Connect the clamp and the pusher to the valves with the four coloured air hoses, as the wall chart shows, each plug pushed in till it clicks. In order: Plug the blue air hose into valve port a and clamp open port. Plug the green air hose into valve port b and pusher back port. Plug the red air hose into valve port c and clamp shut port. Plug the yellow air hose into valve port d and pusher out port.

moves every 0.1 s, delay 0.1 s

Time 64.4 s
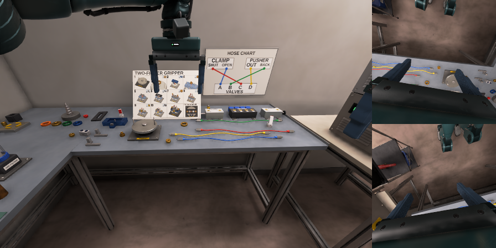C530 R584537299500600499400500507110e618499235 L492532348500600501400500506110e443492293

hold
B502499500
B509496501
B518492502
B528488502
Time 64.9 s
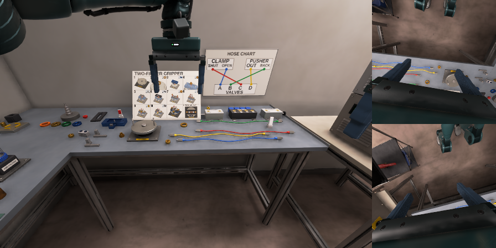C530 R584537300500600500400500507110e617499234 L492531348500600501400500506110e443492292

B536484503
B543481504
B548479504
B554477504
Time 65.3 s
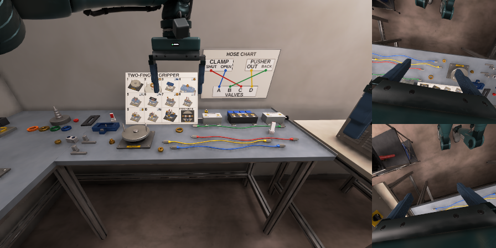C530 R584537299500600499400500507110e616499232 L492532348500600501400500506110e442492290

B558475505
B561473506
B563472506
B563473505
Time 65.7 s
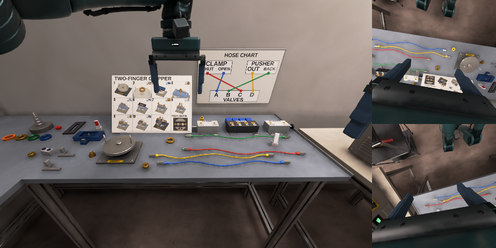C530 R584537300500600499400500507110e616499231 L492532348500600501400500506110e442492289

B561474505
B558475505
B554476505
B549478504
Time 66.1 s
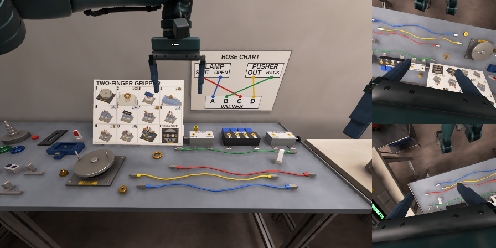C530 R584537299500600499400500507110e616499232 L492532348500600501400500506110e442492290

B543481503
B535485503
B527488503
B519492502
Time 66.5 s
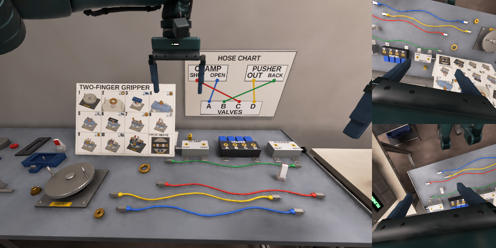C530 R584537299500600499400500507110e617499233 L492532348500600500400500506110e443491291

B510496501
hold
hold
hold
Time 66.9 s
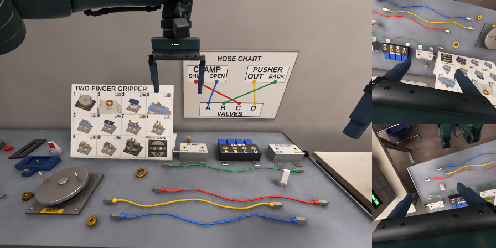C530 R584537299500600499400500507110e618499235 L492532348500600501400500506110e443492293

hold
hold
hold
R500505498500503503460 L496506495500499500460
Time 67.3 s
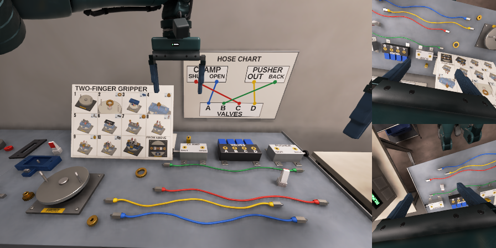C530 R584537299500600499400500507110e618499235 L492532348500600501400500506110e443492293

R500513495499507508460 L491512490501497501460
R499527490499516518460 L487516487502494502460
R497538487498524528460 L486518485503490503460
R493535489497523529460 L488516486503489503460
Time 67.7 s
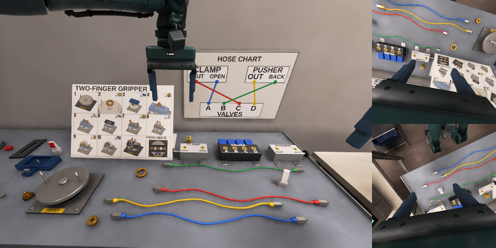C530 R584545296481598500405481525087e623507232 L488537344498600503400498499084e437489290

R490526494498518524460 L490513489503489503460
R488520497498516521460 L490511491503489503460e490498495
R482521499496516525461 L489514489504486504463e486501498
R470524502493515532500 L486519485505482505500e485500496
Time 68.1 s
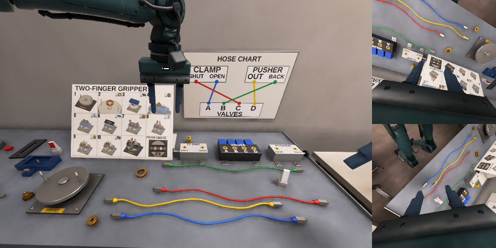C530 R579557294446584507429451550051e634540228 L483543339493599507402494482048e431487286

R457522505491510533500 L482523482506479506500e486498494
R448514506490501526500 L481523481507478506500e488499495
R446508505491493518500e496508521 L483521482506479506500e492498496
R455505504494490508500e494509535 L486517486505483505500e495500498
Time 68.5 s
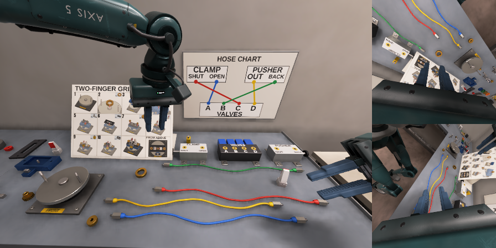C530 R559565296417556503459435564025e631568231 L476553331481597512413489452025e425487284

R463503502496488501500 L489514489504486504500e496502500
R465502500497488498500 L489513489504487504500e497501499
R463504500497487491500 L488516487504484504500e497502501
R462508501497487482500 L486519484505482505500e497503503
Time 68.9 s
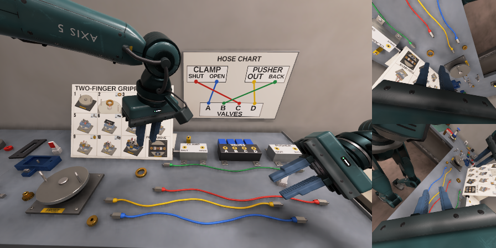C530 R542566296417554484448439560025e626573249 L471559325472595514427488433025e423487284

R464510502498490475500 L484521483506480506500e499501502
R475514504500497467500 L483521482506479506500e499504505
R489518506502505460500e473463550 L484521482506479506500e501504505
R504518509504514459500e487447532 L485520484506481505500e503502504
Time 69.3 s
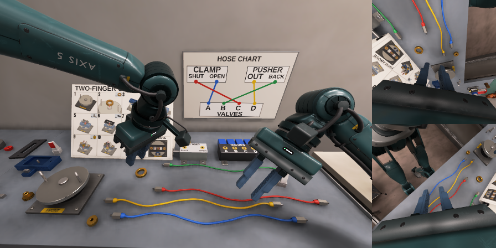C530 R529571297450583475422469554025e612570277 L464568318460591511452490413025e422488285

R519518510506520461500e497440516 L487518486506483505500e502504506
R533519509508525463500e502442504 L488517487505484504500e501508509
R542521508509528465500e504448496 L490517488504485504500e502507509
R551521506511531467500e505451490 L491517489504486504500e502509511
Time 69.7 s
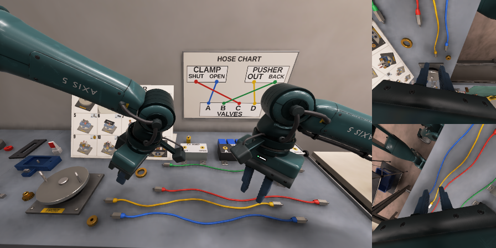C530 R539580301501600492436506577025e609546286 L458577312452587507476494403025e423490288

R557521504513533469500e505454486 L491517490504488504500e500512512
R561519499514533472500e504460484 L491518491503490503500e499512511
R558516495513531475500e502468486 L492518491502491502500e498513511
R542516495509522483500e499481493 L492521491502494501500e495516513
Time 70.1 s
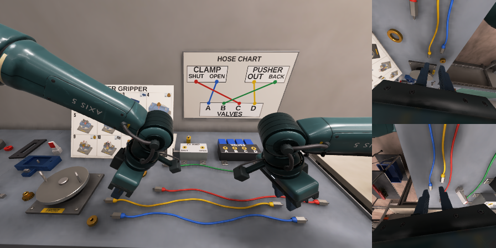C530 R564589302543590501484507598025e611527281 L455584307446584503493499400025e424495293

R524515496506512490500e499495499 L492522492501497501500e496515511
R510511498503505496500e499502501 L494519493e499511508
R503506499500502499500 L496514495e496511507
L498507497e495508505
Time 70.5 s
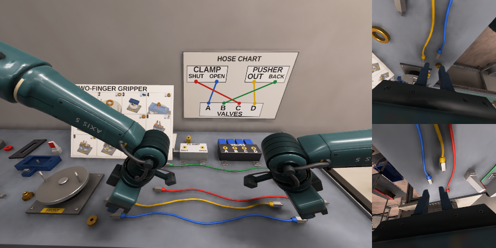C530 R573594301554584500502499600025e611523279 L452593304445584501498500400025e423501297

hold
hold
hold
R499500500
L500501500
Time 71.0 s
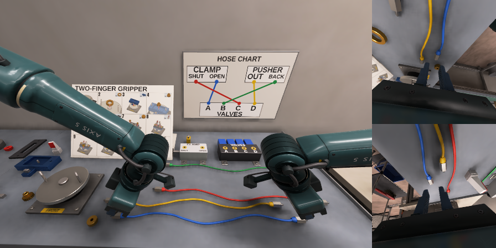C530 R573594301554584499502500600025e611523279 L451594303445584501498500400025e422503299

R499504498 L501504499
R499508497500499500500 L502508499
R500513496 L502513499501499500500
R500516496501499500500 L501515499
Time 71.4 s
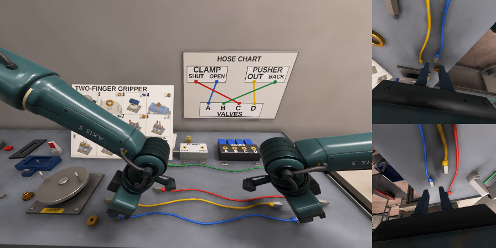C530 R573596300555584499501500600025e611524280 L452597303445584501498500400025e423504300

R499516498 L501515499
R500513499 L501512499e499513508
R500509500 L500508500e494514507
R500505500 L500505500e494510504
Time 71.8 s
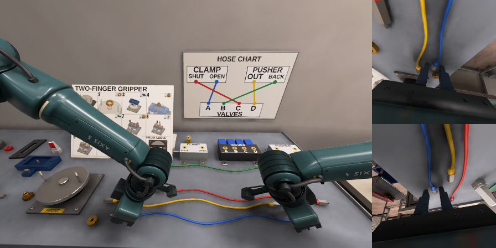C530 R573603299555584500500500600025e610527282 L452603302445584501499500400025e424509303

hold
hold
R500500500500500500475 L500500500500500500475
hold
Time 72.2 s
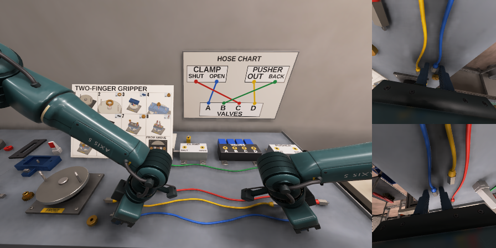C530 R573603299554584500500500600025e610527282 L452603303445584501499501400025e423511304

hold
hold
hold
hold
R500492502 L500492501500500499500
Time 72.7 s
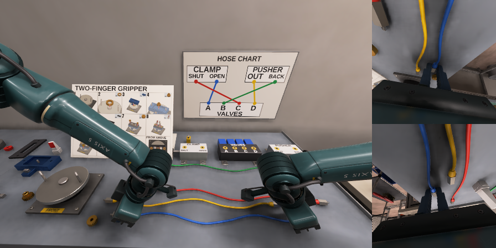C530 R573603299554584500500500600014e610528282 L452603303445584501499501400015e423511304

R501482504500500502500 L501482503500500497500
R500470505500500510500 L502471505500500490500
R500462507501500519500 L504463508500500482500
R498460511502500525500 L508461511501499475500
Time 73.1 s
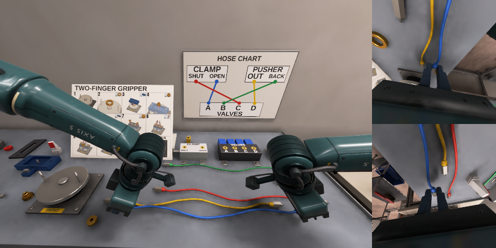C530 R573594301545589500500500600014e614525277 L453594304455589501499501400015e416507299

R496462515503501528500e525503458 L513464514502499472500
R494469523505502529500 L519470522504498471500
R492477530508504528500 L525477529506496471500
R490487534509506527500 L530487533507494472500e482514491
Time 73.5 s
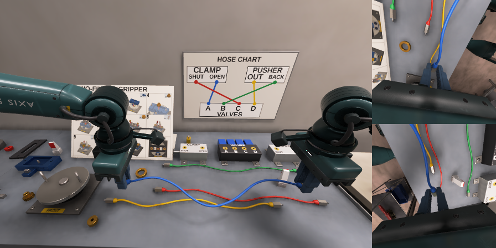C530 R571579309505600505504494600014e625526259 L460579312495600506503506400015e394509286

R487494536510508527500 L533494535508493473500
R484498536510510525500 L536498534509490475500
R482499535511512524500 L538500533510488475500
R479500533511515523500 L540501532510485476500
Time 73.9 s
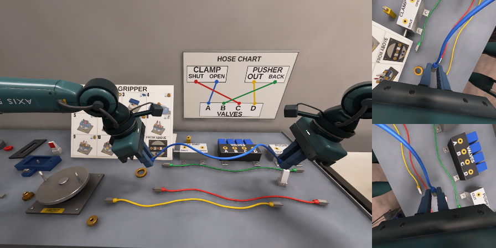C530 R564576324469593521521485597014e628532254 L474576327532593520519514403015e389515285

R476500532510517522500 L541501530509483477500
R474501531509519521500e499503504 L542501528508482479500
R473502529508520520500 L542502526507481480500
R472502526506521519500 L542502523506480481500
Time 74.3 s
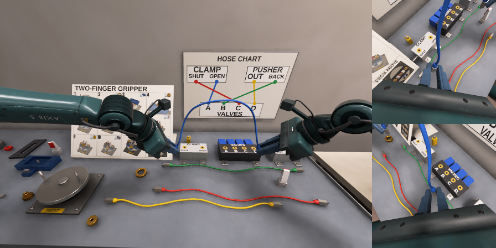C530 R554576338450575544550484585014e629535255 L491576341551575542548516414015e393518291

R471503524504521518500 L541502521504480482500
R470504525503520516500 L540503523503480483500
R471506527502519514500 L538505527502481485500e536529528
R480509530501514510500 L528508530501486489500e530522520
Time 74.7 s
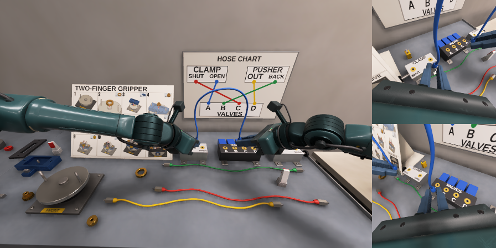C530 R542577350450559563576495565014e626536262 L508577351553559561573505432015e406526303

R491511531501507505500 L515511530501493495500e521516512
R498510525 L505510524e511510506
R499507516 L502508516e506505503
R500504507500500500500 L501504508
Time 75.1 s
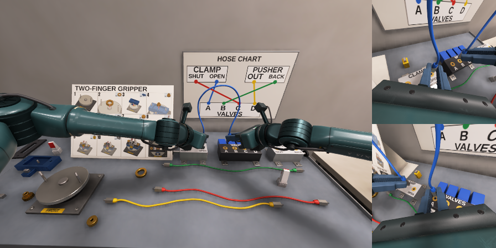C530 R538581361452555569582500557014e620538273 L514581363551554567580500439015e415533309

hold
hold
hold
hold
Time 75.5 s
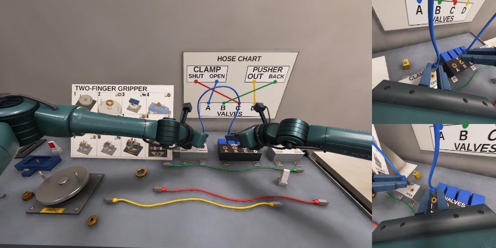C530 R538582363452555569582500557014e619538274 L514581364551554567579500439015e416533309

hold
L500500499
hold
L500500500
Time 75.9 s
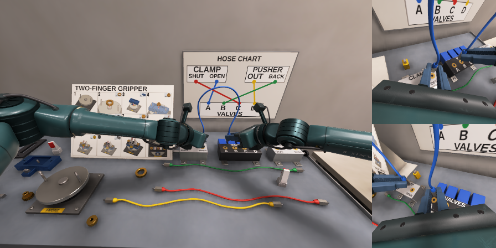C530 R538582363452555569582500557014e619538274 L514581364551554567579500439015e416533309

hold
hold
R498504499 L500502499499500499500
R496507497501500501500 L501504498
R496508497 L501506497
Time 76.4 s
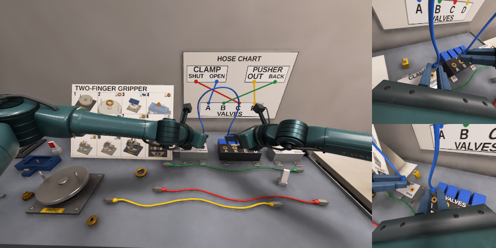C530 R538583362452555569582500557014e619538274 L514582364551555566579499439015e416534309

R497507497501500501500 L501507497
R497508498 L500508498
R498509498500500501500 L500509499
R499509499 L500509500
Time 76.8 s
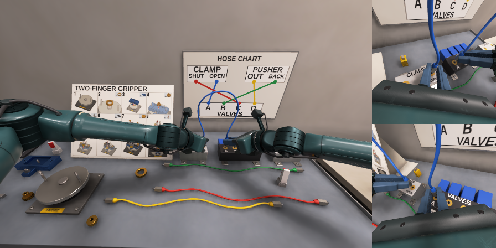C530 R536586361451553570582501557014e619542274 L514585362551555566579499439015e416536309

R501509500 L500508501
R501508501 L500508500
R500511500 L500511500
R500515500 L500514500499500500500e501507501
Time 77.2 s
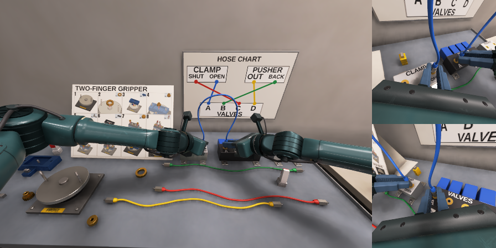C530 R536589361451552570582501557014e619544275 L514588363552554567579499439015e416539310

R500519500 L500518500e502506501
R500522500e498504503 L500521500
R501524500e497504504 L500524500e503506502
R500519500 L500518499e502505501
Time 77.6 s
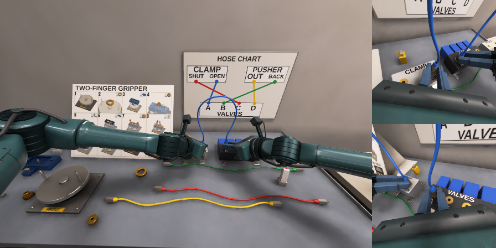C530 R536591362450550571582500557015e619547275 L514590363552552568579499439015e416542311

hold
hold
hold
hold
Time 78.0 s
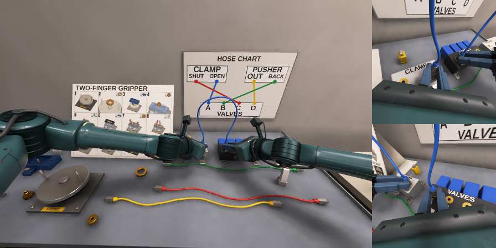C530 R536591362450549571582500557014e620548275 L514590363552551568579500439015e416542311

hold
R500510500 L500510500
R500504500 L500504500
R500500500 L500501500
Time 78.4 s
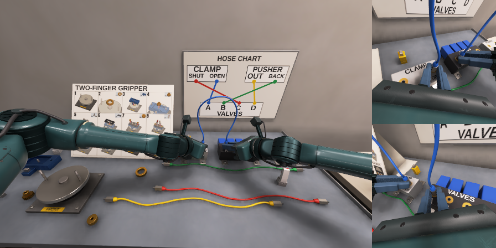C530 R536591361450550571582501557014e619547275 L514590363552552567579499439015e416541310

R500498499e499491502 L500498500
R500497499
hold
hold
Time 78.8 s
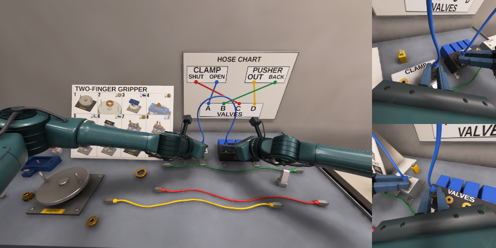C530 R536592361451553569582501557014e619546275 L514592362551555566579498439015e416540310

hold
R500498499500500500511 L500499499500500500511
R500499499
L500501499
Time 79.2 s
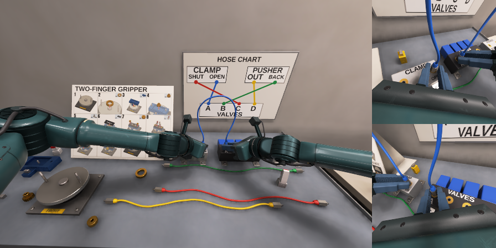C530 R536592361451553569582501557021e619546275 L514591363551555566579498439024e416540310

hold
hold
L500501500
hold
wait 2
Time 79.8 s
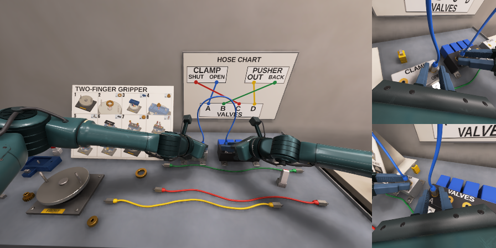C530 R536592361451553569582501557025e619546275 L514591363551555566579498439026e416540310

R506495493 L496497495
R512488484500499499500 L492492490
R521480477498497495500 L487487484498502505500
R528476475494495490500 L484485482495506512500
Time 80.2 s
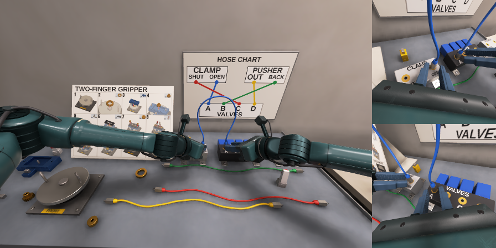C530 R540589356451554569582500558025e621544271 L512589360551556565579499439026e414540309

R531478479491492484500e509478478 L483485483492509518500
R530483485488489479500 L484486486490512523500
R530488490486487477500 L485487490489513525500
R530489493486486476500 L485486492488513526500
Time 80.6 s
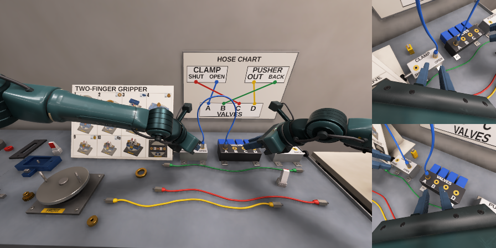C530 R553580349460574554572489568025e625534262 L505582353541576551568512428026e413522305

R532492494486487476500 L483487494488513526500
R533496494487487477500 L482489496488513525500
R534499494487487477500 L480494496488514525500
R534501494486488476500 L480498496488514525500
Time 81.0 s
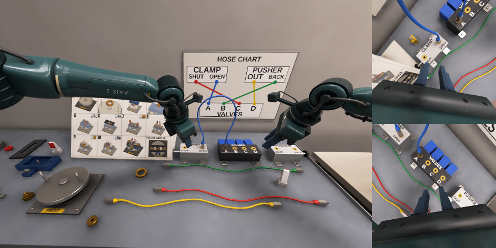C530 R568577346481593532551482584025e622528266 L497577351516594530546520414026e420512304

R534501495486488476500e485484515 L480504497489513525500
R534502495487488476500 L480508498489513525500
R534505495487488476500 L482512498489513525500
R533509495487488476500 L485515498489513525500
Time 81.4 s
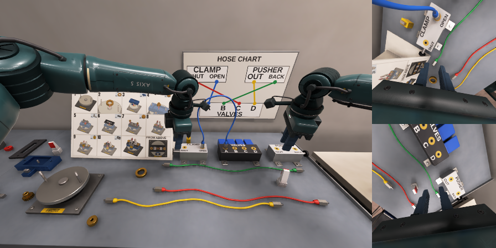C530 R583577344512599512529485595025e617522272 L489579349484598513521516403026e431512306

R531515496487488477500 L488518499489512525500
R529520496488488478500 L489519499490512524500
R525525496491491483500 L490520499493509518500
R520527496495495489500 L491520499496506511500
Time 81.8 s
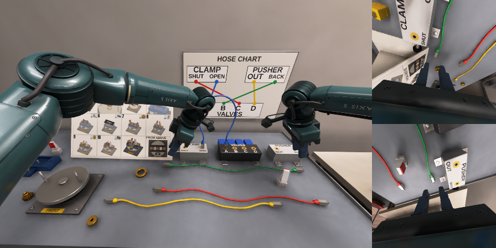C530 R596584342542591500508497600025e611521278 L483587348452588504499503400026e447517309

R513523498498498495500 L493516500498503505500
R508515499 L496511500
R504507500500500500500 L498505500
hold
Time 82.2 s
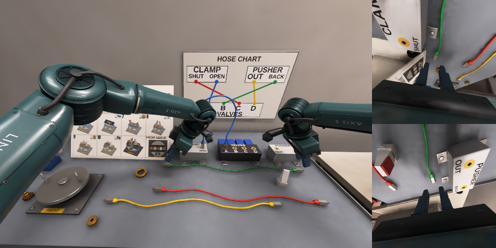C530 R601593341548587498505499600025e612525279 L481593348446584503495500400026e450522310

hold
R499505500 L499504500
R499510500 L499509500
R499515501500499500500e497502504 L499514501500499501500e505505501
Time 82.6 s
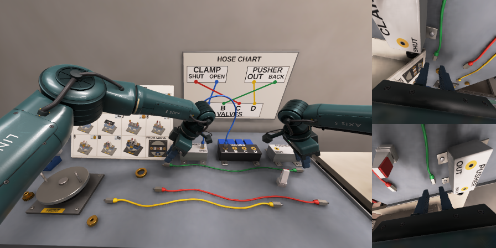C530 R601595341548587498505500600025e612525280 L480594348446584503495501400026e450522311

R499518501e497504505 L499517501
R499517501e499508504 L500517500
R500515500e501511503 L500514500
R500510500e501509502 L500509500
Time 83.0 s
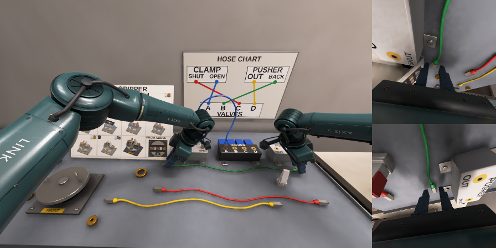C530 R601602341549587498504500600025e611528281 L480601348445584503496500400026e451525311

R500506500e502507500 L500506500
R500502500e501506501
hold
hold
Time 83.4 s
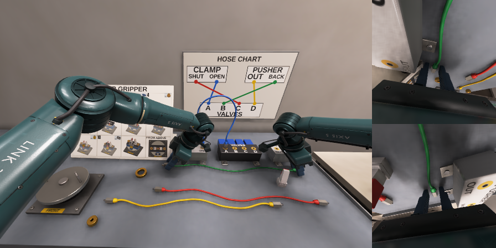C530 R600604341548588498504500600025e612531282 L480604349445584503496501400026e452527312

R500500500500500500475 L500500500499500500475
hold
hold
hold
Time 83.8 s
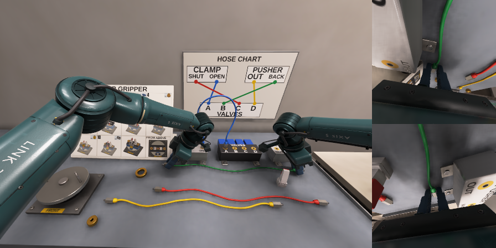C530 R601604341548587498504500600015e612531282 L480604349445584502496500400015e452527312

hold
hold
R501492499 L501492499500500499500
R502483499500500503500 L502483499500500497500
R502474498501500511500 L504475498500500489500
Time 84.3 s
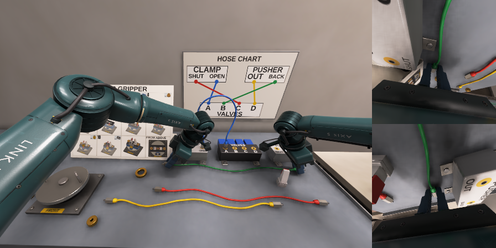C530 R601602341548588498504500600014e612531281 L480601348446584502496500400015e451526311

R502470497502500520500 L507470497500500480500
R501468497503500526500 L511469496502499474500
R500469498504501528500 L515470497503498471500
R501473500506502528500 L522473498505497471500
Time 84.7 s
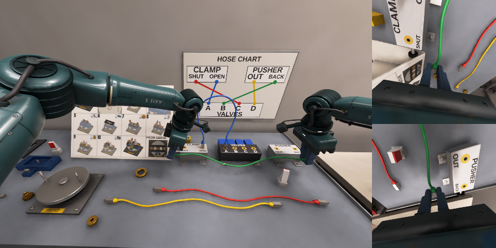C530 R601589340519598501505498600014e619529272 L484589347474597504497504400015e438518309

R504477502508504528500 L529477499507495472500
R507483502509505526500 L535483499509493474500
R508488503510507524500 L538487500510490474500e483498495
R507493504510509522500 L539492501511488475500
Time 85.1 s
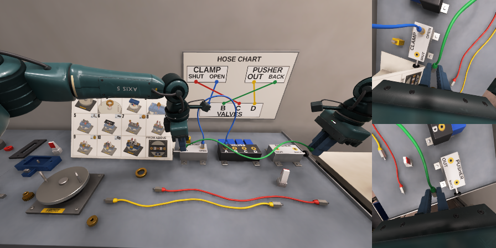C530 R603580341479597513514490599014e626533261 L497580347514598516509515402015e423516306

R507496504510510521500 L539496502512486477500
R506499504509511520500 L538499502511483479500
R505500504509513520500 L537500501510481480500
R504500505508515518500 L536500502510480481500
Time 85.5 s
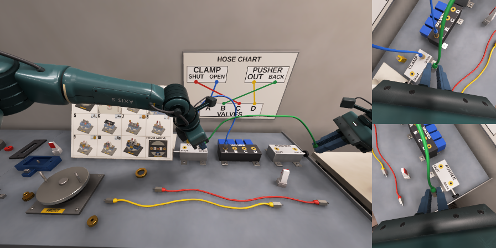C530 R606579343454583531533484593014e630539251 L514578347539584538538523410015e422515305

R503500505507515517500 L535500502509478482500
R501501506507516516500 L533500503507477483500
R500501507506517515500 L532500504506476483500
R499501508505517515500 L531500506505475484500
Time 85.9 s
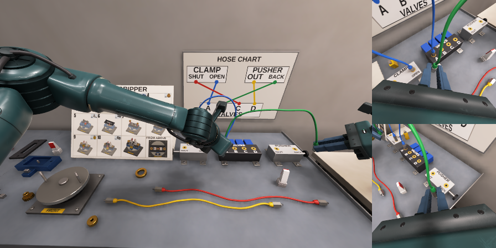C530 R606579345445565552558486580014e633543242 L529578348542567561569519430015e434515308

R499502509504517514500 L529501507504474485500
R500504512503516513500 L526502509503475486500
R500504515502515511500 L523503512502478488500
R501506521501510507500 L516506520500486493500
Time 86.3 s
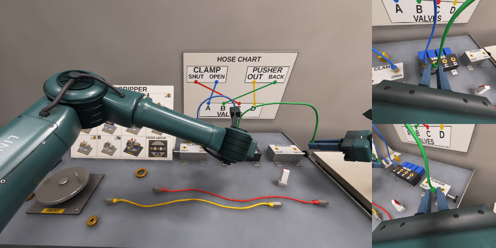C530 R606580350448551568578497562014e633545237 L541578352530556578592504462015e452524311

R502507526500504503500 L510508525500494497500e515510499
R502507523 L504507523
R501505514 L501504514
R500502506 L500501507
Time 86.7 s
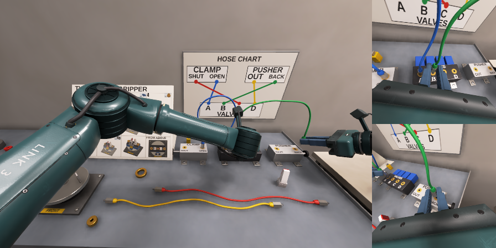C530 R606583359450549571582500557014e632546244 L545581361525554580596500470015e460529310

R500500502
hold
hold
hold
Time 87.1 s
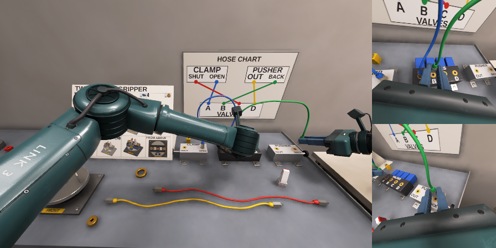C530 R607583360450549572582500557014e632546246 L545581362525554580595500470015e460530311

hold
R499504500501500500500e500497500 L502505499500500499500e500500499
R497508500 L505510499e504507500
R497510501501500501500 L505512500499500499500e505510501
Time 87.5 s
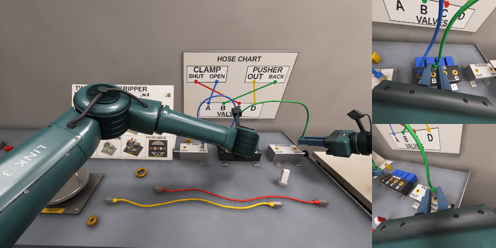C530 R606584360450548572582500557014e632545246 L546582362526554580595499470015e461529311

R498511500 L503511500
R499509500 L501509500
R500508500 L501508499
R500509500 L500509500
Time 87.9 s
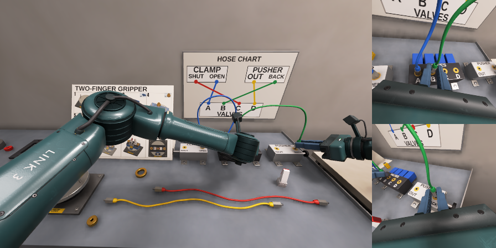C530 R605588361449547572582500557014e632546247 L547587362526554580595498470015e462533311

R501510500 L500511499
R501514500 L500514500
R501518500 L500517500
R501521501 L501521500
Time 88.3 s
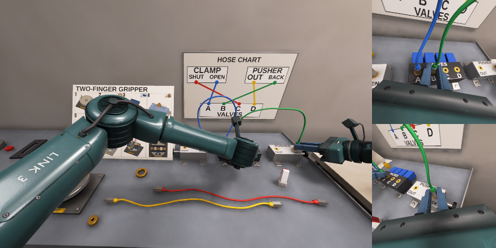C530 R606590361449545573582499557014e632547248 L547589363526552581595498470015e463535312

R501524501 L501524500497500501500
R501519500
hold
R501518500496500498500
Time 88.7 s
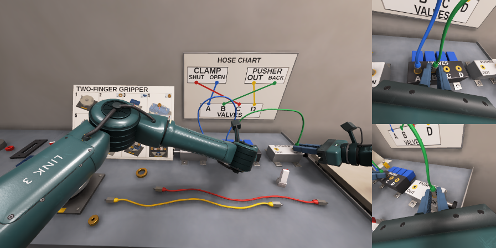C530 R606592362449544574582499557014e632548249 L547591363526551582595498470015e464537312

hold
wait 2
R501511500 L500510499
R501504500 L500504499
R501500500 L500501499
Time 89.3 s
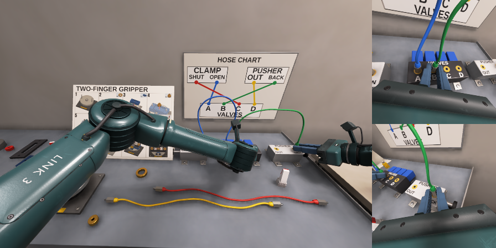C530 R606592361449545574582500557014e632548248 L547591363526551582595498470015e463537312

R501497500 L500498499
hold
hold
hold
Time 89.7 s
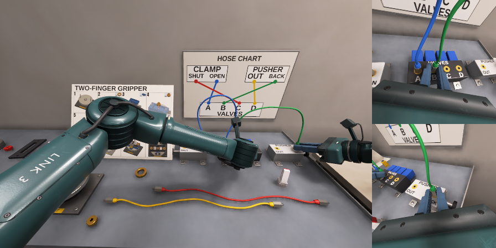C530 R605591360450548572582500557014e632547247 L547591362526554580595499470015e462536311

R501498499501500500510 L500499499500500500510
hold
R500501499
L500501500
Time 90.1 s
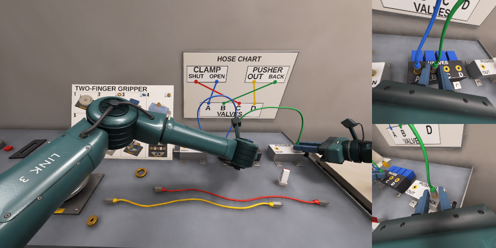C530 R606591361450547572582500557024e632547247 L547591362526554580595499470024e463536311

hold
hold
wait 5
R500501499
hold
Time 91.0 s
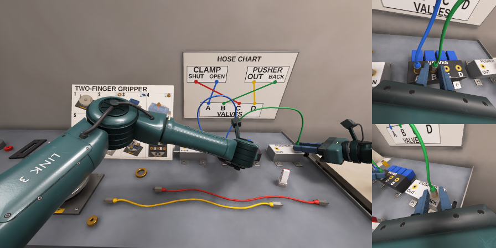C530 R605591361450547572582500557024e632547247 L547591362526554580595499470025e463536311

hold
hold
R504496495 L497494491
R508491488 L492487481e491485500
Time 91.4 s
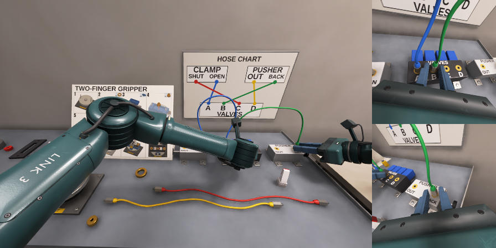C530 R605591360449547572582500557024e632547247 L547591362526554580595499470025e463536311

R511484480498499497500 L484480471498503504500e484474499
R512481474495496492500 L476477466495506508500
R508482474492493487500 L471480471491510514500
R503484477489491482500 L469485479487514519500
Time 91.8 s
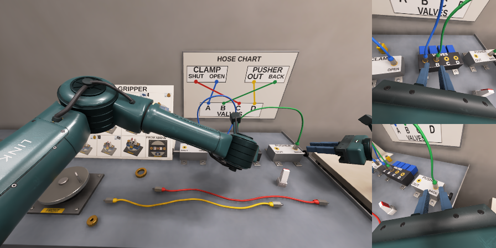C530 R611584351451555568580496560024e633545240 L539582349526560575593504464025e455526311

R498487479487490479500 L469490484485516521500
R495488479486490479500 L468492486485516522500
R492490479486490479500 L467494486485517522500
R490493478486489478500 L466496486485517522500
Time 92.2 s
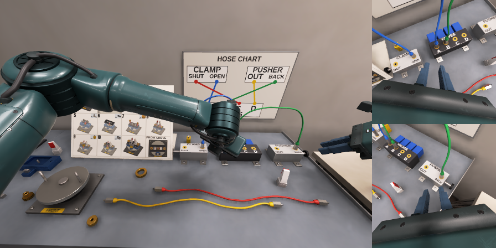C530 R610578341463579550567486573024e633543239 L525577342519581555578522441025e443517309

R489496478486489478500 L466498486485517523500
R488498477486489478500 L466499487485517523500
R489500477487489479500 L466501487485516522500
R489502477487489479500e496487513 L466502487485516522500
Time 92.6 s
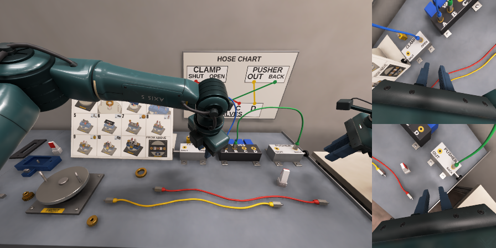C530 R606577332486595528549482585024e632539243 L510576336501594534552528419025e437514308

R489504478486490478500 L466502486485516522500
R490506479486490478500 L466502487486516522500
R491510479487490479500 L466504487486516522500
R491514480487490479500 L468507487486516522500
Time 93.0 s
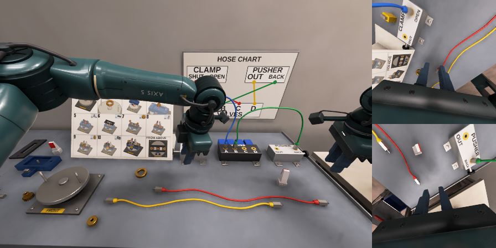C530 R602579322516598509529486595024e630534250 L496578330476596516522521405025e436514308

R492517482487490479500 L469512488486516521500e509502501
R492519485487491481500 L471518489487515520500e512497499
R493522487491494487500 L475524490491510515500e508500500
R495523488495496492500 L479529492494506509500e501509504
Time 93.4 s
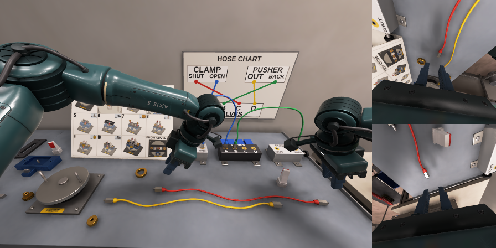C530 R598586314544590496513498599024e626532260 L483584325450586506495504400025e439514308

R496518491497498496500 L486525494e497510504
R497511495 L492515497e497505502
R499506497 L496507498500500500500e498503501
hold
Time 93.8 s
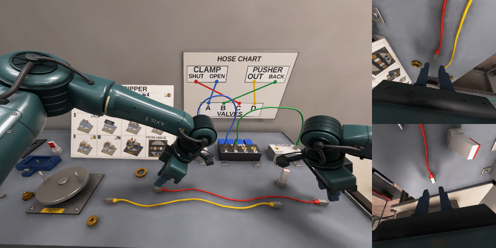C530 R597593311549587495511500599024e625533263 L477593323446584504492500400025e439517309

hold
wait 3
R500500501 L500500501
hold
hold
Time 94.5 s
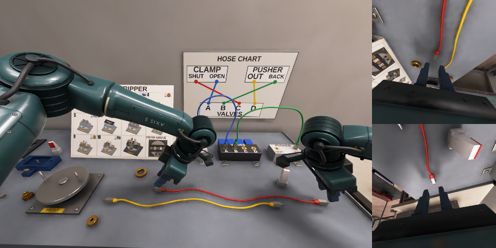C530 R597593311548587495511500599024e625533263 L477593323446584504492500400025e439517309

hold
R500504500500499500500 L500504500
R501509500 L500509501
R501515501501498500500 L499515501
R501518501501498500500e500502501 L499518501
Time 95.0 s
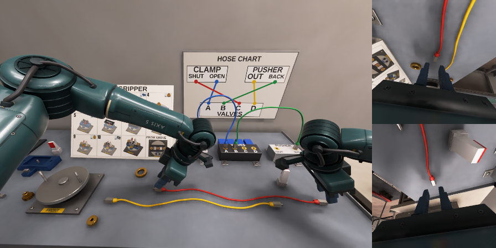C530 R597595311548587495509500600024e625534263 L477595323446584504492500400025e439518310

R500517500 L499517500500499500500
R500514500500499500500 L500514500
R500511500 L500510500
R500506500 L500506500
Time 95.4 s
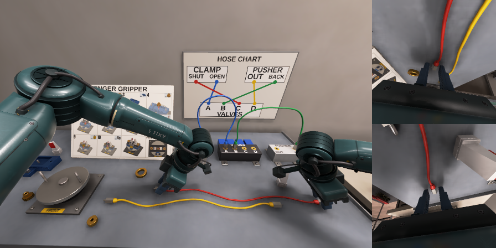C530 R597603311548587497507500600024e625535264 L477603323446584504493500400025e440522311

R500502500
hold
R500500500500500500476 L500500500500500500476
hold
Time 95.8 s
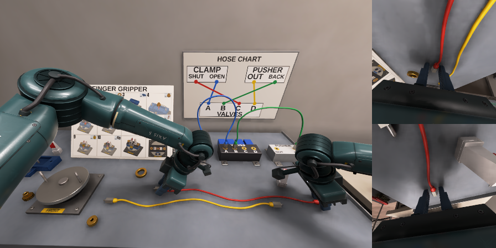C530 R597604311548588497507500600024e625536264 L477604323446584504493500400025e441523311

hold
hold
hold
hold
R500492501 L499492501
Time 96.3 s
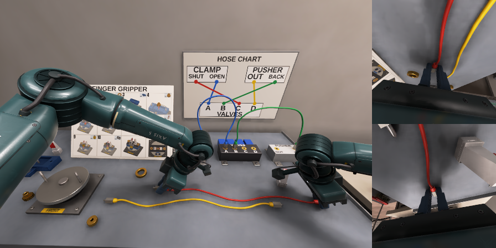C530 R597604311548588497507500600014e625536264 L477604323446584504493500400015e441523311

R499483502500500503500 L499483501500500498500
R498473503501500511500 L500473502500500489500
R497468504503500520500 L502468503499500480500
R493466505505501526500 L504467503500500474500
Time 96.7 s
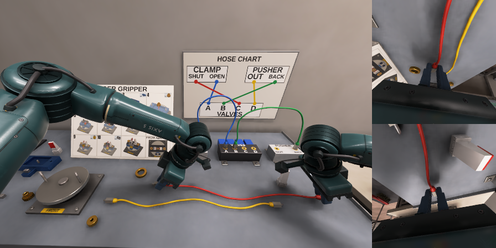C530 R597597312542591497507500600014e626535261 L476597323452587504492500400015e435519310

R490467507506501528500 L506468504501499471500
R485471513508502528500 L507471509502498471500
R481474518509504528500 L507474514504496471500
R478480524511506527500 L508481518506494472500e460510483
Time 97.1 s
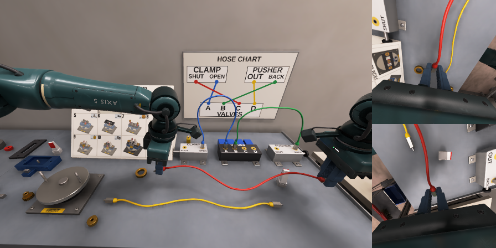C530 R592583316503600505510494599014e631536249 L479583326491599506495505400015e413517303

R476487527512508525500 L509487521507492473500e465513484
R474493529512511524500 L510493523508489474500
R473497529512513523500 L510497523508487475500
R473500528513515522500 L511499521508485477500
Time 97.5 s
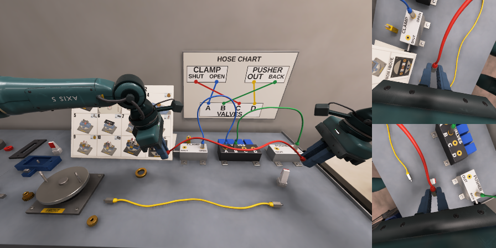C530 R582577327467591523526485595014e631538246 L482576335530594518511515402015e397523296

R474501527512517521500 L511499520508483478500
R474501526510519520500 L512500519507481478500
R474502525509521519500e500502501 L513501519506480479500
R476503523508521517500e499499505 L513502517505480482500
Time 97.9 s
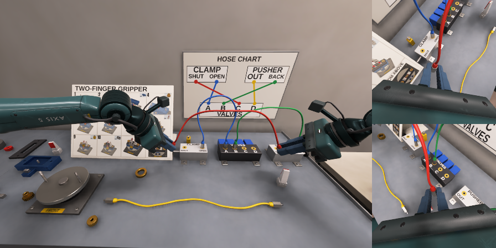C530 R570576339450572548554483582014e632541245 L487576344552576539541517410015e390530293

R479503521506520516500 L513502515503479484500
R480505520504519514500 L512502515502480485500
R481506520503519513500e495509521 L511503517501481486500
R484507523502515510500e494514524 L508505521501485489500
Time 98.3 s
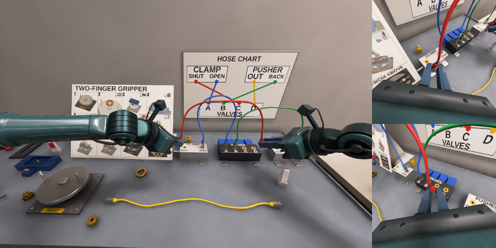C530 R561578349453555569579492560014e631541250 L493577351554560558569508428015e392536296

R491509527502508506500e492513526 L505508527500491494500
R496509527501503503500e492507522 L502510527500496498500
R500508519e494503515 L500508519
R501505511500501500500e496501509 L500505511
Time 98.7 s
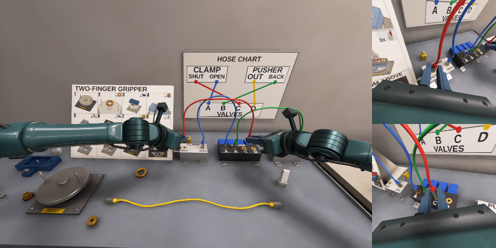C530 R556581359458548577587500548014e628546260 L495580361551555567579500439015e397542300

R500502504
R500501501
hold
hold
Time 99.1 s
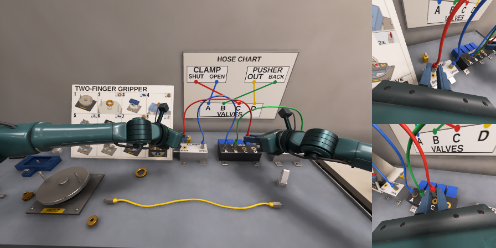C530 R556583362458548577588500548014e627546262 L495582364551555567579501439015e398543301

hold
R499505498 L501506499500500499500
R497510496 L503512497500500498500
R497512496501500501500 L503513497
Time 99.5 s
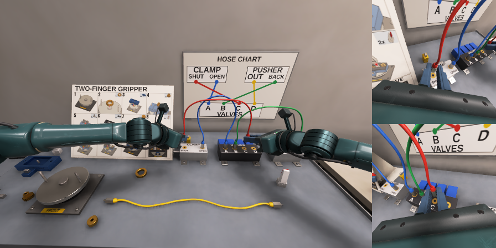C530 R556584362458548577588500548014e627546262 L495583364551554567579500439015e398544301

R498511497 L502510498500500499500
R499509498 L502508498
R500508500 L501508499
R500508500 L500509500
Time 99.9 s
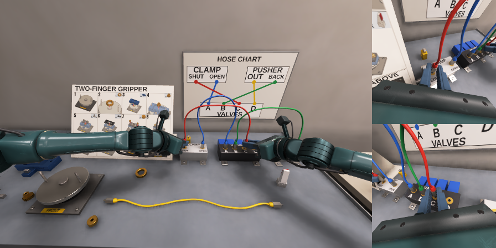C530 R555588361458547577588500548014e627549261 L496587363552553567579499439015e398548301

R501510500 L500512500
R501514500 L500515500
R501518500 L500519500e502505501
R501521501 L500522500
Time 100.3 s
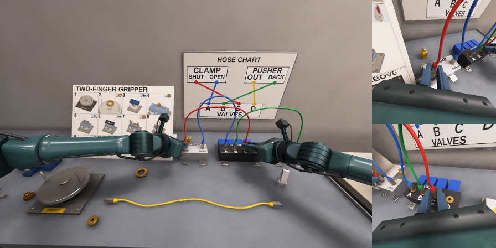C530 R555590361457545578588500548014e627551262 L496589363552551568579500439015e398551302

R501524501 L500524500
R501520500 L500519500
hold
hold
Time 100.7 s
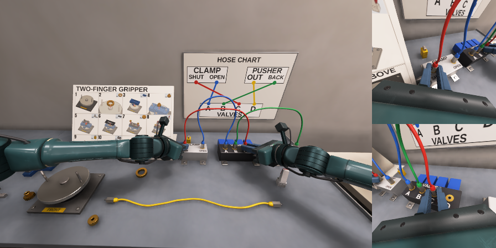C530 R555592362457543579588500548015e627554262 L497591364553550569579500439015e398552302

R501511500 L500511500
R501504500 L500505500
R501500500 L500501500
R501497500e499491503 L500498500
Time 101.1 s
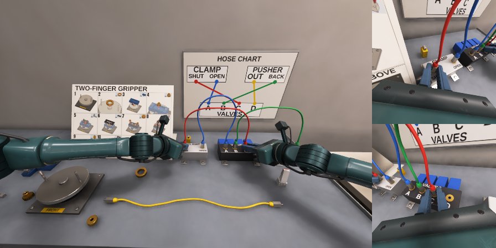C530 R555591361457546578588501548014e627552261 L496591363552552567579499439015e398551301

hold
hold
L500497499
hold
R501497499501500500511 L500498499500500500510
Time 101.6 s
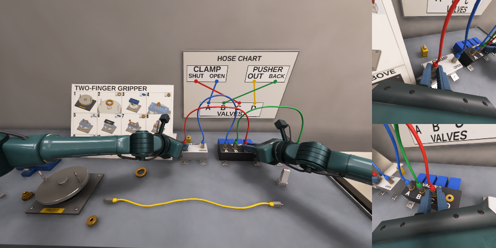C530 R555591361458548577588501548014e626550262 L496591363552554567579499439015e398549301

R501498499
L500499499
R500503500 L499503500500500500500
hold
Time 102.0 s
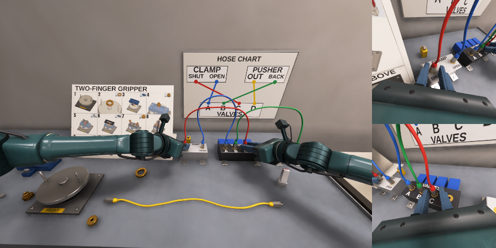C530 R555591361458547577588500548025e627550262 L496590363552554567579499439025e398549301

hold
hold
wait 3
R503496493 L494494493
R507490486499500499500 L487488484500501501500
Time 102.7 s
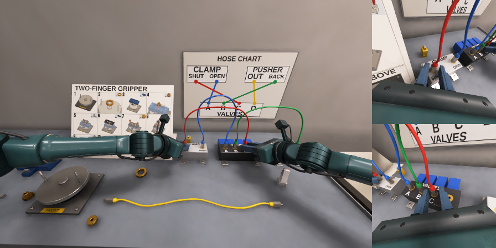C530 R555591361458547577588500548025e627550262 L496591363552554567579499439025e398549301

R512483477496497494500 L478480474498503505500
R513480472493494489500e505486487 L472478469495505511500e478464480
R510481473489491483500e504479487 L472480471491508518500e485457483
R506485474486487478500e498476501 L474485475489511523500
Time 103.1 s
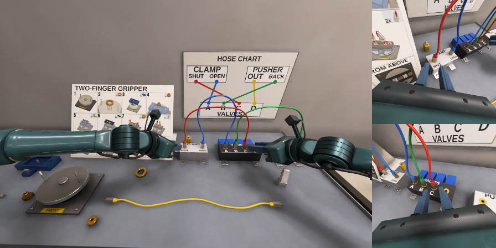C530 R560585352459555573586495551025e630545254 L488583353550560563577503436025e390541295

R502486476484485476500 L474489477488513525500
R500487475484486475500 L473491476487514526500
R500489474484486475500 L473494476487513526500
R500493473484486475500 L473496476487513526500
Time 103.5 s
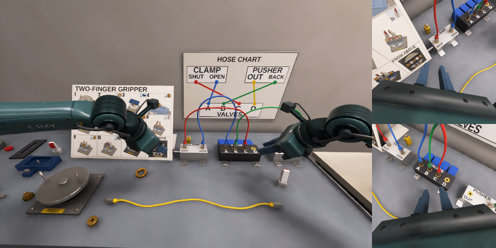C530 R562579341471580552570481569025e628537256 L476578342534583543561516422025e388527290

R500497473484486475500 L472499477487513526500
R500499473484486474500e482476524 L472500477488513526500
R500502473484487474500 L472501478488512526500
R500504473484487474500 L472502477488512526500
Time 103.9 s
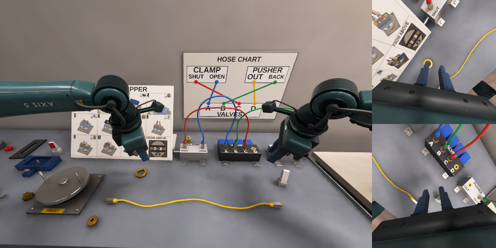C530 R562577329496596528545477586025e622528266 L465577332506597523538519410025e392521291

R500509475484487475500 L473505478488513526500e516487507
R500513476484487476500 L474508478488513526500e519489509
R500516478484486475500 L475512479488512526500e519494511
R500519482486487477500e467489528 L477518481489511524500e518500513
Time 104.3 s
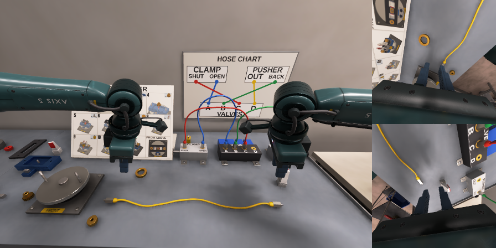C530 R563580318530595508519486597025e612521277 L453579322471595508513512402025e399516294

R500523484489490482500e471489522 L479525483491509518500e513506512
R500524486493494489500e481497515 L483528486494506511500
R500519489497498495500 L489524490498502505500
R500513493 L494516494500500502500
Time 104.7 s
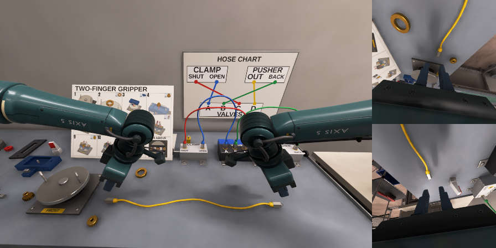C530 R563589311554584499502500600025e600518287 L444589315447585501498501400025e404518299

R500506497 L497508498
hold
L500500500
hold
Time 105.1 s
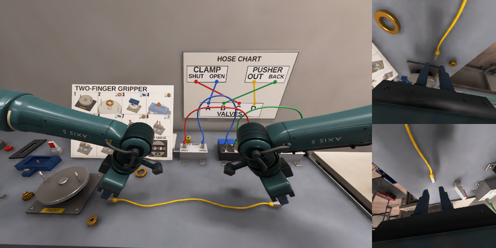C530 R563593309555584499502500600025e600519288 L442593313446584501498500400025e404520300

R499501500 L500500500
R500505500 L500504500
R500509500500499500500 L500509500
R500515501 L501514500499500500500
R500518501 L501517500
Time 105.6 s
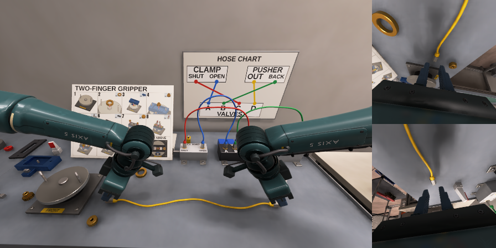C530 R563596309555584499501500600025e600520288 L442596313446584501498500400025e404521300

R501518500 L500516500
R500515500 L500513500
R500510500 L500510500
R500506500 L500506500
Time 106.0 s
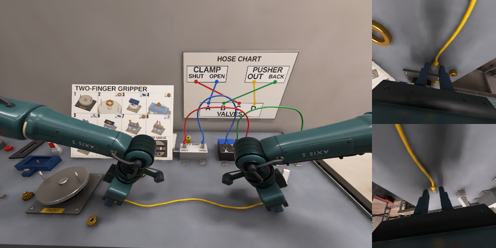C530 R563603309555584499501500600025e599524290 L442602313445584501498500400025e405525302

hold
hold
R500500500500500500475 L500500500500500500476
hold
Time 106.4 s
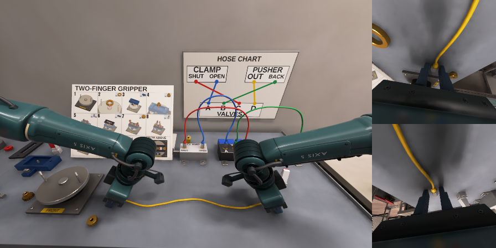C530 R563604309555584499501500600025e599525291 L442603313446584501498500400025e405525302

hold
hold
hold
hold
R503492501500500501500 L502492501
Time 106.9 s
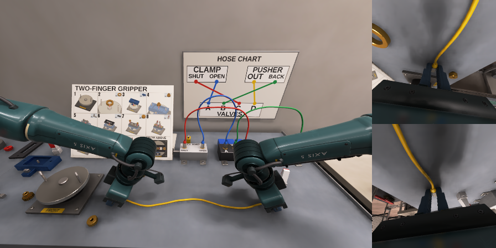C530 R563604309555584499501500600014e599525291 L442603313445584501498500400015e405525302

R505481503500500502500 L505482503500500498500
R509466505500500508500 L510467504500500492500
R513454507501500516500 L516455507500499484500e481480480
R518452510502500523500 L527453510501499477500e480483480
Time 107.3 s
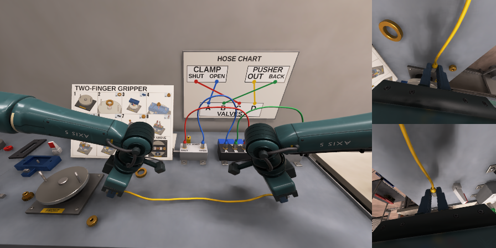C530 R566593311547588499501500600014e604522285 L446593315453588501498500400015e403522300

R523457515503500527500 L539458515503499473500e484490485
R528471520505502529500 L551472519505498471500
R530486523507503528500 L560486522506497472500
R529495524508504526500 L564495522508495473500
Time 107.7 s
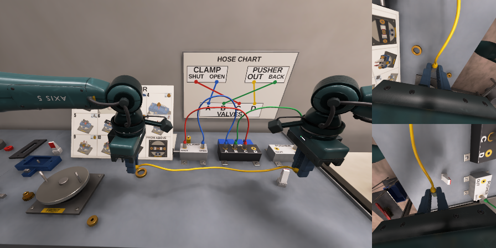C530 R576577318507600504504495600014e622524263 L464577322492599506502506400015e398517294

R524499523509506524500 L565499522509492474500e515507513
R519500521510509523500 L566501520510489475500e518505514
R516500520510511522500 L565502519511488476500e521507515
R513500520509512521500 L565501518511486477500e527505516
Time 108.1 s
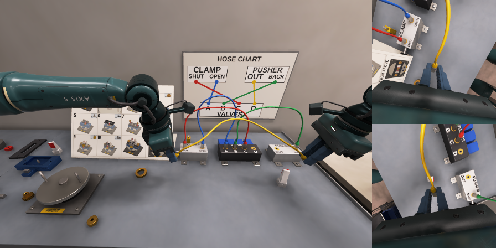C530 R586577328472594518518486597014e630534250 L492576331526594521519516403015e404520300

R510501520509513521500 L565501518511483478500
R506500518509515519500 L564501516510481480500
R504500517508517518500 L563501514509480481500
R501499516507518518500 L563501514508479481500
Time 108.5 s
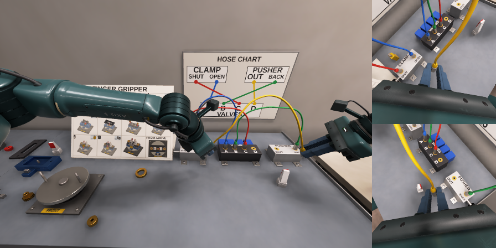C530 R589577336452579538543483589014e632540243 L520576339545578544548520415015e419522307

R499500516506518517500 L563501514507478482500
R496500516505519516500 L561502514505476483500
R495501518503520515500 L560502515504475484500e570520500
R497504522502518513500 L555504519503478486500e568519493
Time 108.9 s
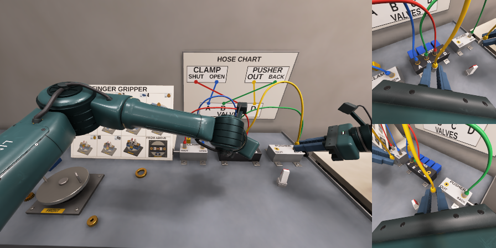C530 R588577344448562558569491572014e633543238 L546576346544562565578510438015e445529313

R499506526502515511500 L548507523503481489500e560519488
R503509529501509506500 L531510527502489493500
R504511529500504502500e495494525 L516512528501495497500
R503510523e495494522 L505511524
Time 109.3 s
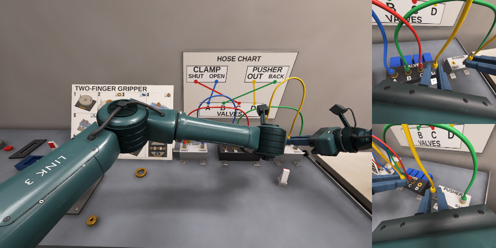C530 R588580355452555568582500557014e632543243 L563579357536555576590500457015e469536309

R501506515 L502508515
R501503507 L500504507
hold
hold
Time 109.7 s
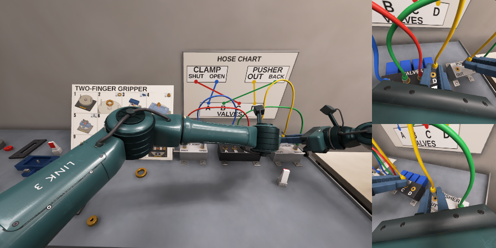C530 R589583361452555569582500557014e631541250 L564581363535555576591500458015e472540308

hold
hold
hold
hold
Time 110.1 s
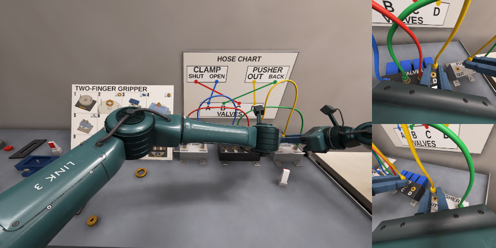C530 R589583361452555569582500557014e631541250 L564582362535554576591500458015e472540308

R498505499501500500500 L503505499500500499500
R496510499 L505510498
R497512499501500501500 L505512498
R498510500 L503510499
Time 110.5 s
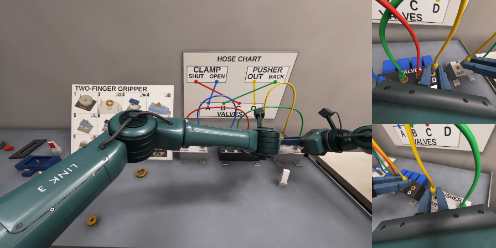C530 R588585361452554569582500557014e631542250 L565584362536554576591499458015e473541308

R499508500501500500500 L501509500
R499508500 L500508500
R500509500 L500508500
R500511500 L500511500
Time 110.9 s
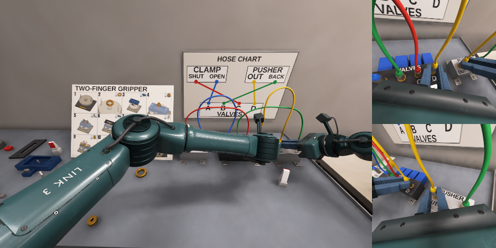C530 R587589361452553570582499557014e631544250 L566588362536554576591499458015e474544308

R500515500 L500514500
R500518500 L501518500498500500500
R500521500 L501521500
R500524500 L501523500
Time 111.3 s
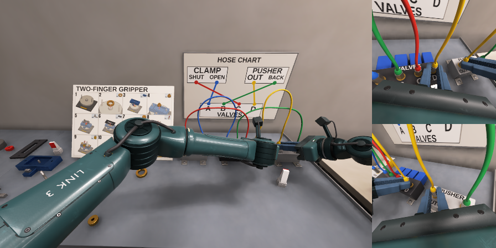C530 R588590361452550572582499557015e631545251 L566591363536552577591499458015e474546309

R500520500
hold
L501516500
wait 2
R500511500 L501510500
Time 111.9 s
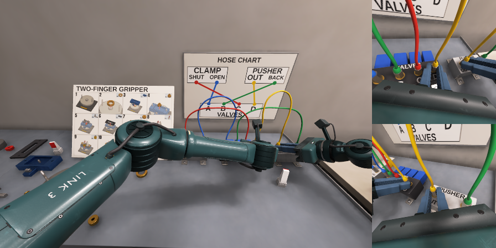C530 R588592362451549572582499557014e631546252 L566591363537551578591499458015e475547309

R500504500 L501504500
R500500499 L501501500
R500497499 L500498500
hold
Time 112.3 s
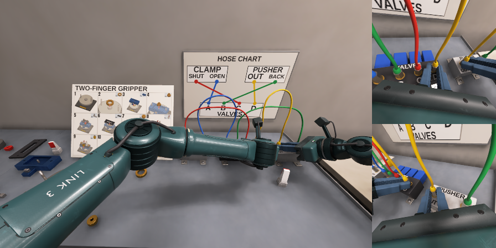C530 R587591361452552570582500557014e631545250 L566591362536553576591499458015e474546308

hold
R500498499500500500511 L500499500500500500510
hold
R500499499
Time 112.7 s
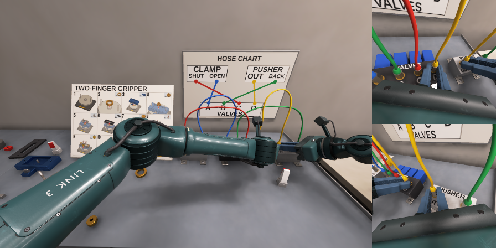C530 R587591361452553570582500557016e631544251 L566591362536555576591499458015e474546308

L500501500
hold
hold
hold
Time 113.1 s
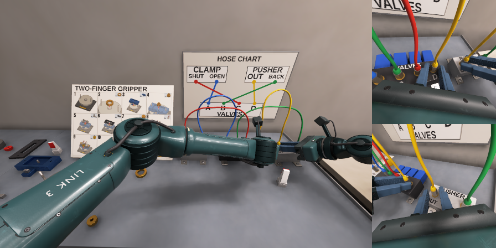C530 R587591361452553570582500557025e631544251 L566591362536555576591499458025e474546308

hold
hold
hold
L500501499
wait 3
R505495493 L496495493
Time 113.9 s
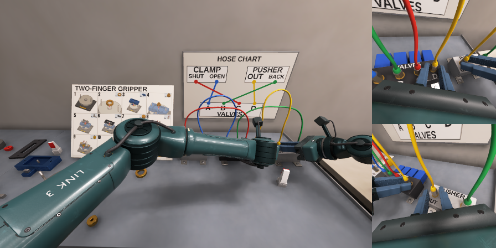C530 R587591361452553570582500557025e631544251 L566591362536555576591499458025e474546308

R510489485 L492489484
R515479475 L488479474
R518471468 L486473466e482477505
R517466465 L486467464e487472502
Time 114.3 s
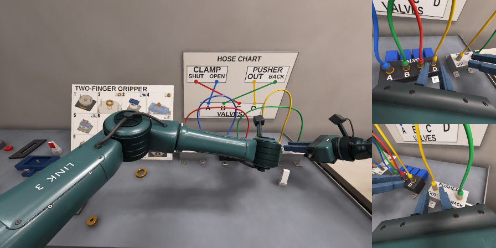C530 R592585353452553570582500557025e632544243 L562585353536554576591499458025e469542309

R513467468 L489467468e491476500
R508475477 L493475477
R504483486 L497483486500500500500
R501492494 L499492494
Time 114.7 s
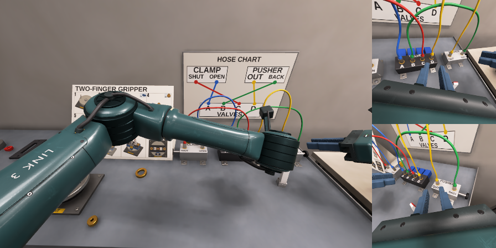C530 R597572341452553570582500557025e634546228 L558572341536554576591498458025e465533310

hold
L500500500
hold
hold
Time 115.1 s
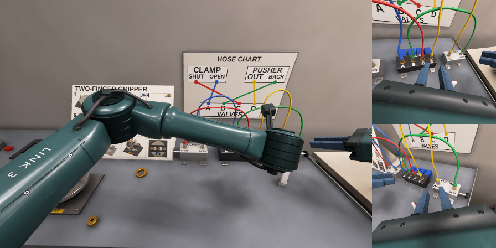C530 R598571340452553570582500557025e634546227 L558571340536554576591498458025e465531310

hold
hold
hold
hold
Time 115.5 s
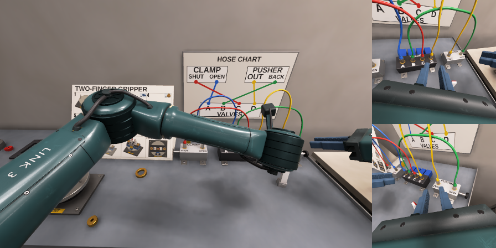C530 R598571340452553570582500557025e634546227 L558571340536554576591498458025e465531310

hold
hold
hold
hold
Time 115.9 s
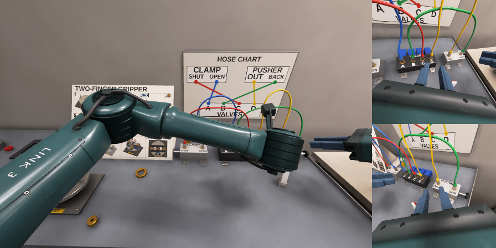C530 R598571340452553570582500557025e634546227 L558571340536554576591498458025e465531310

done
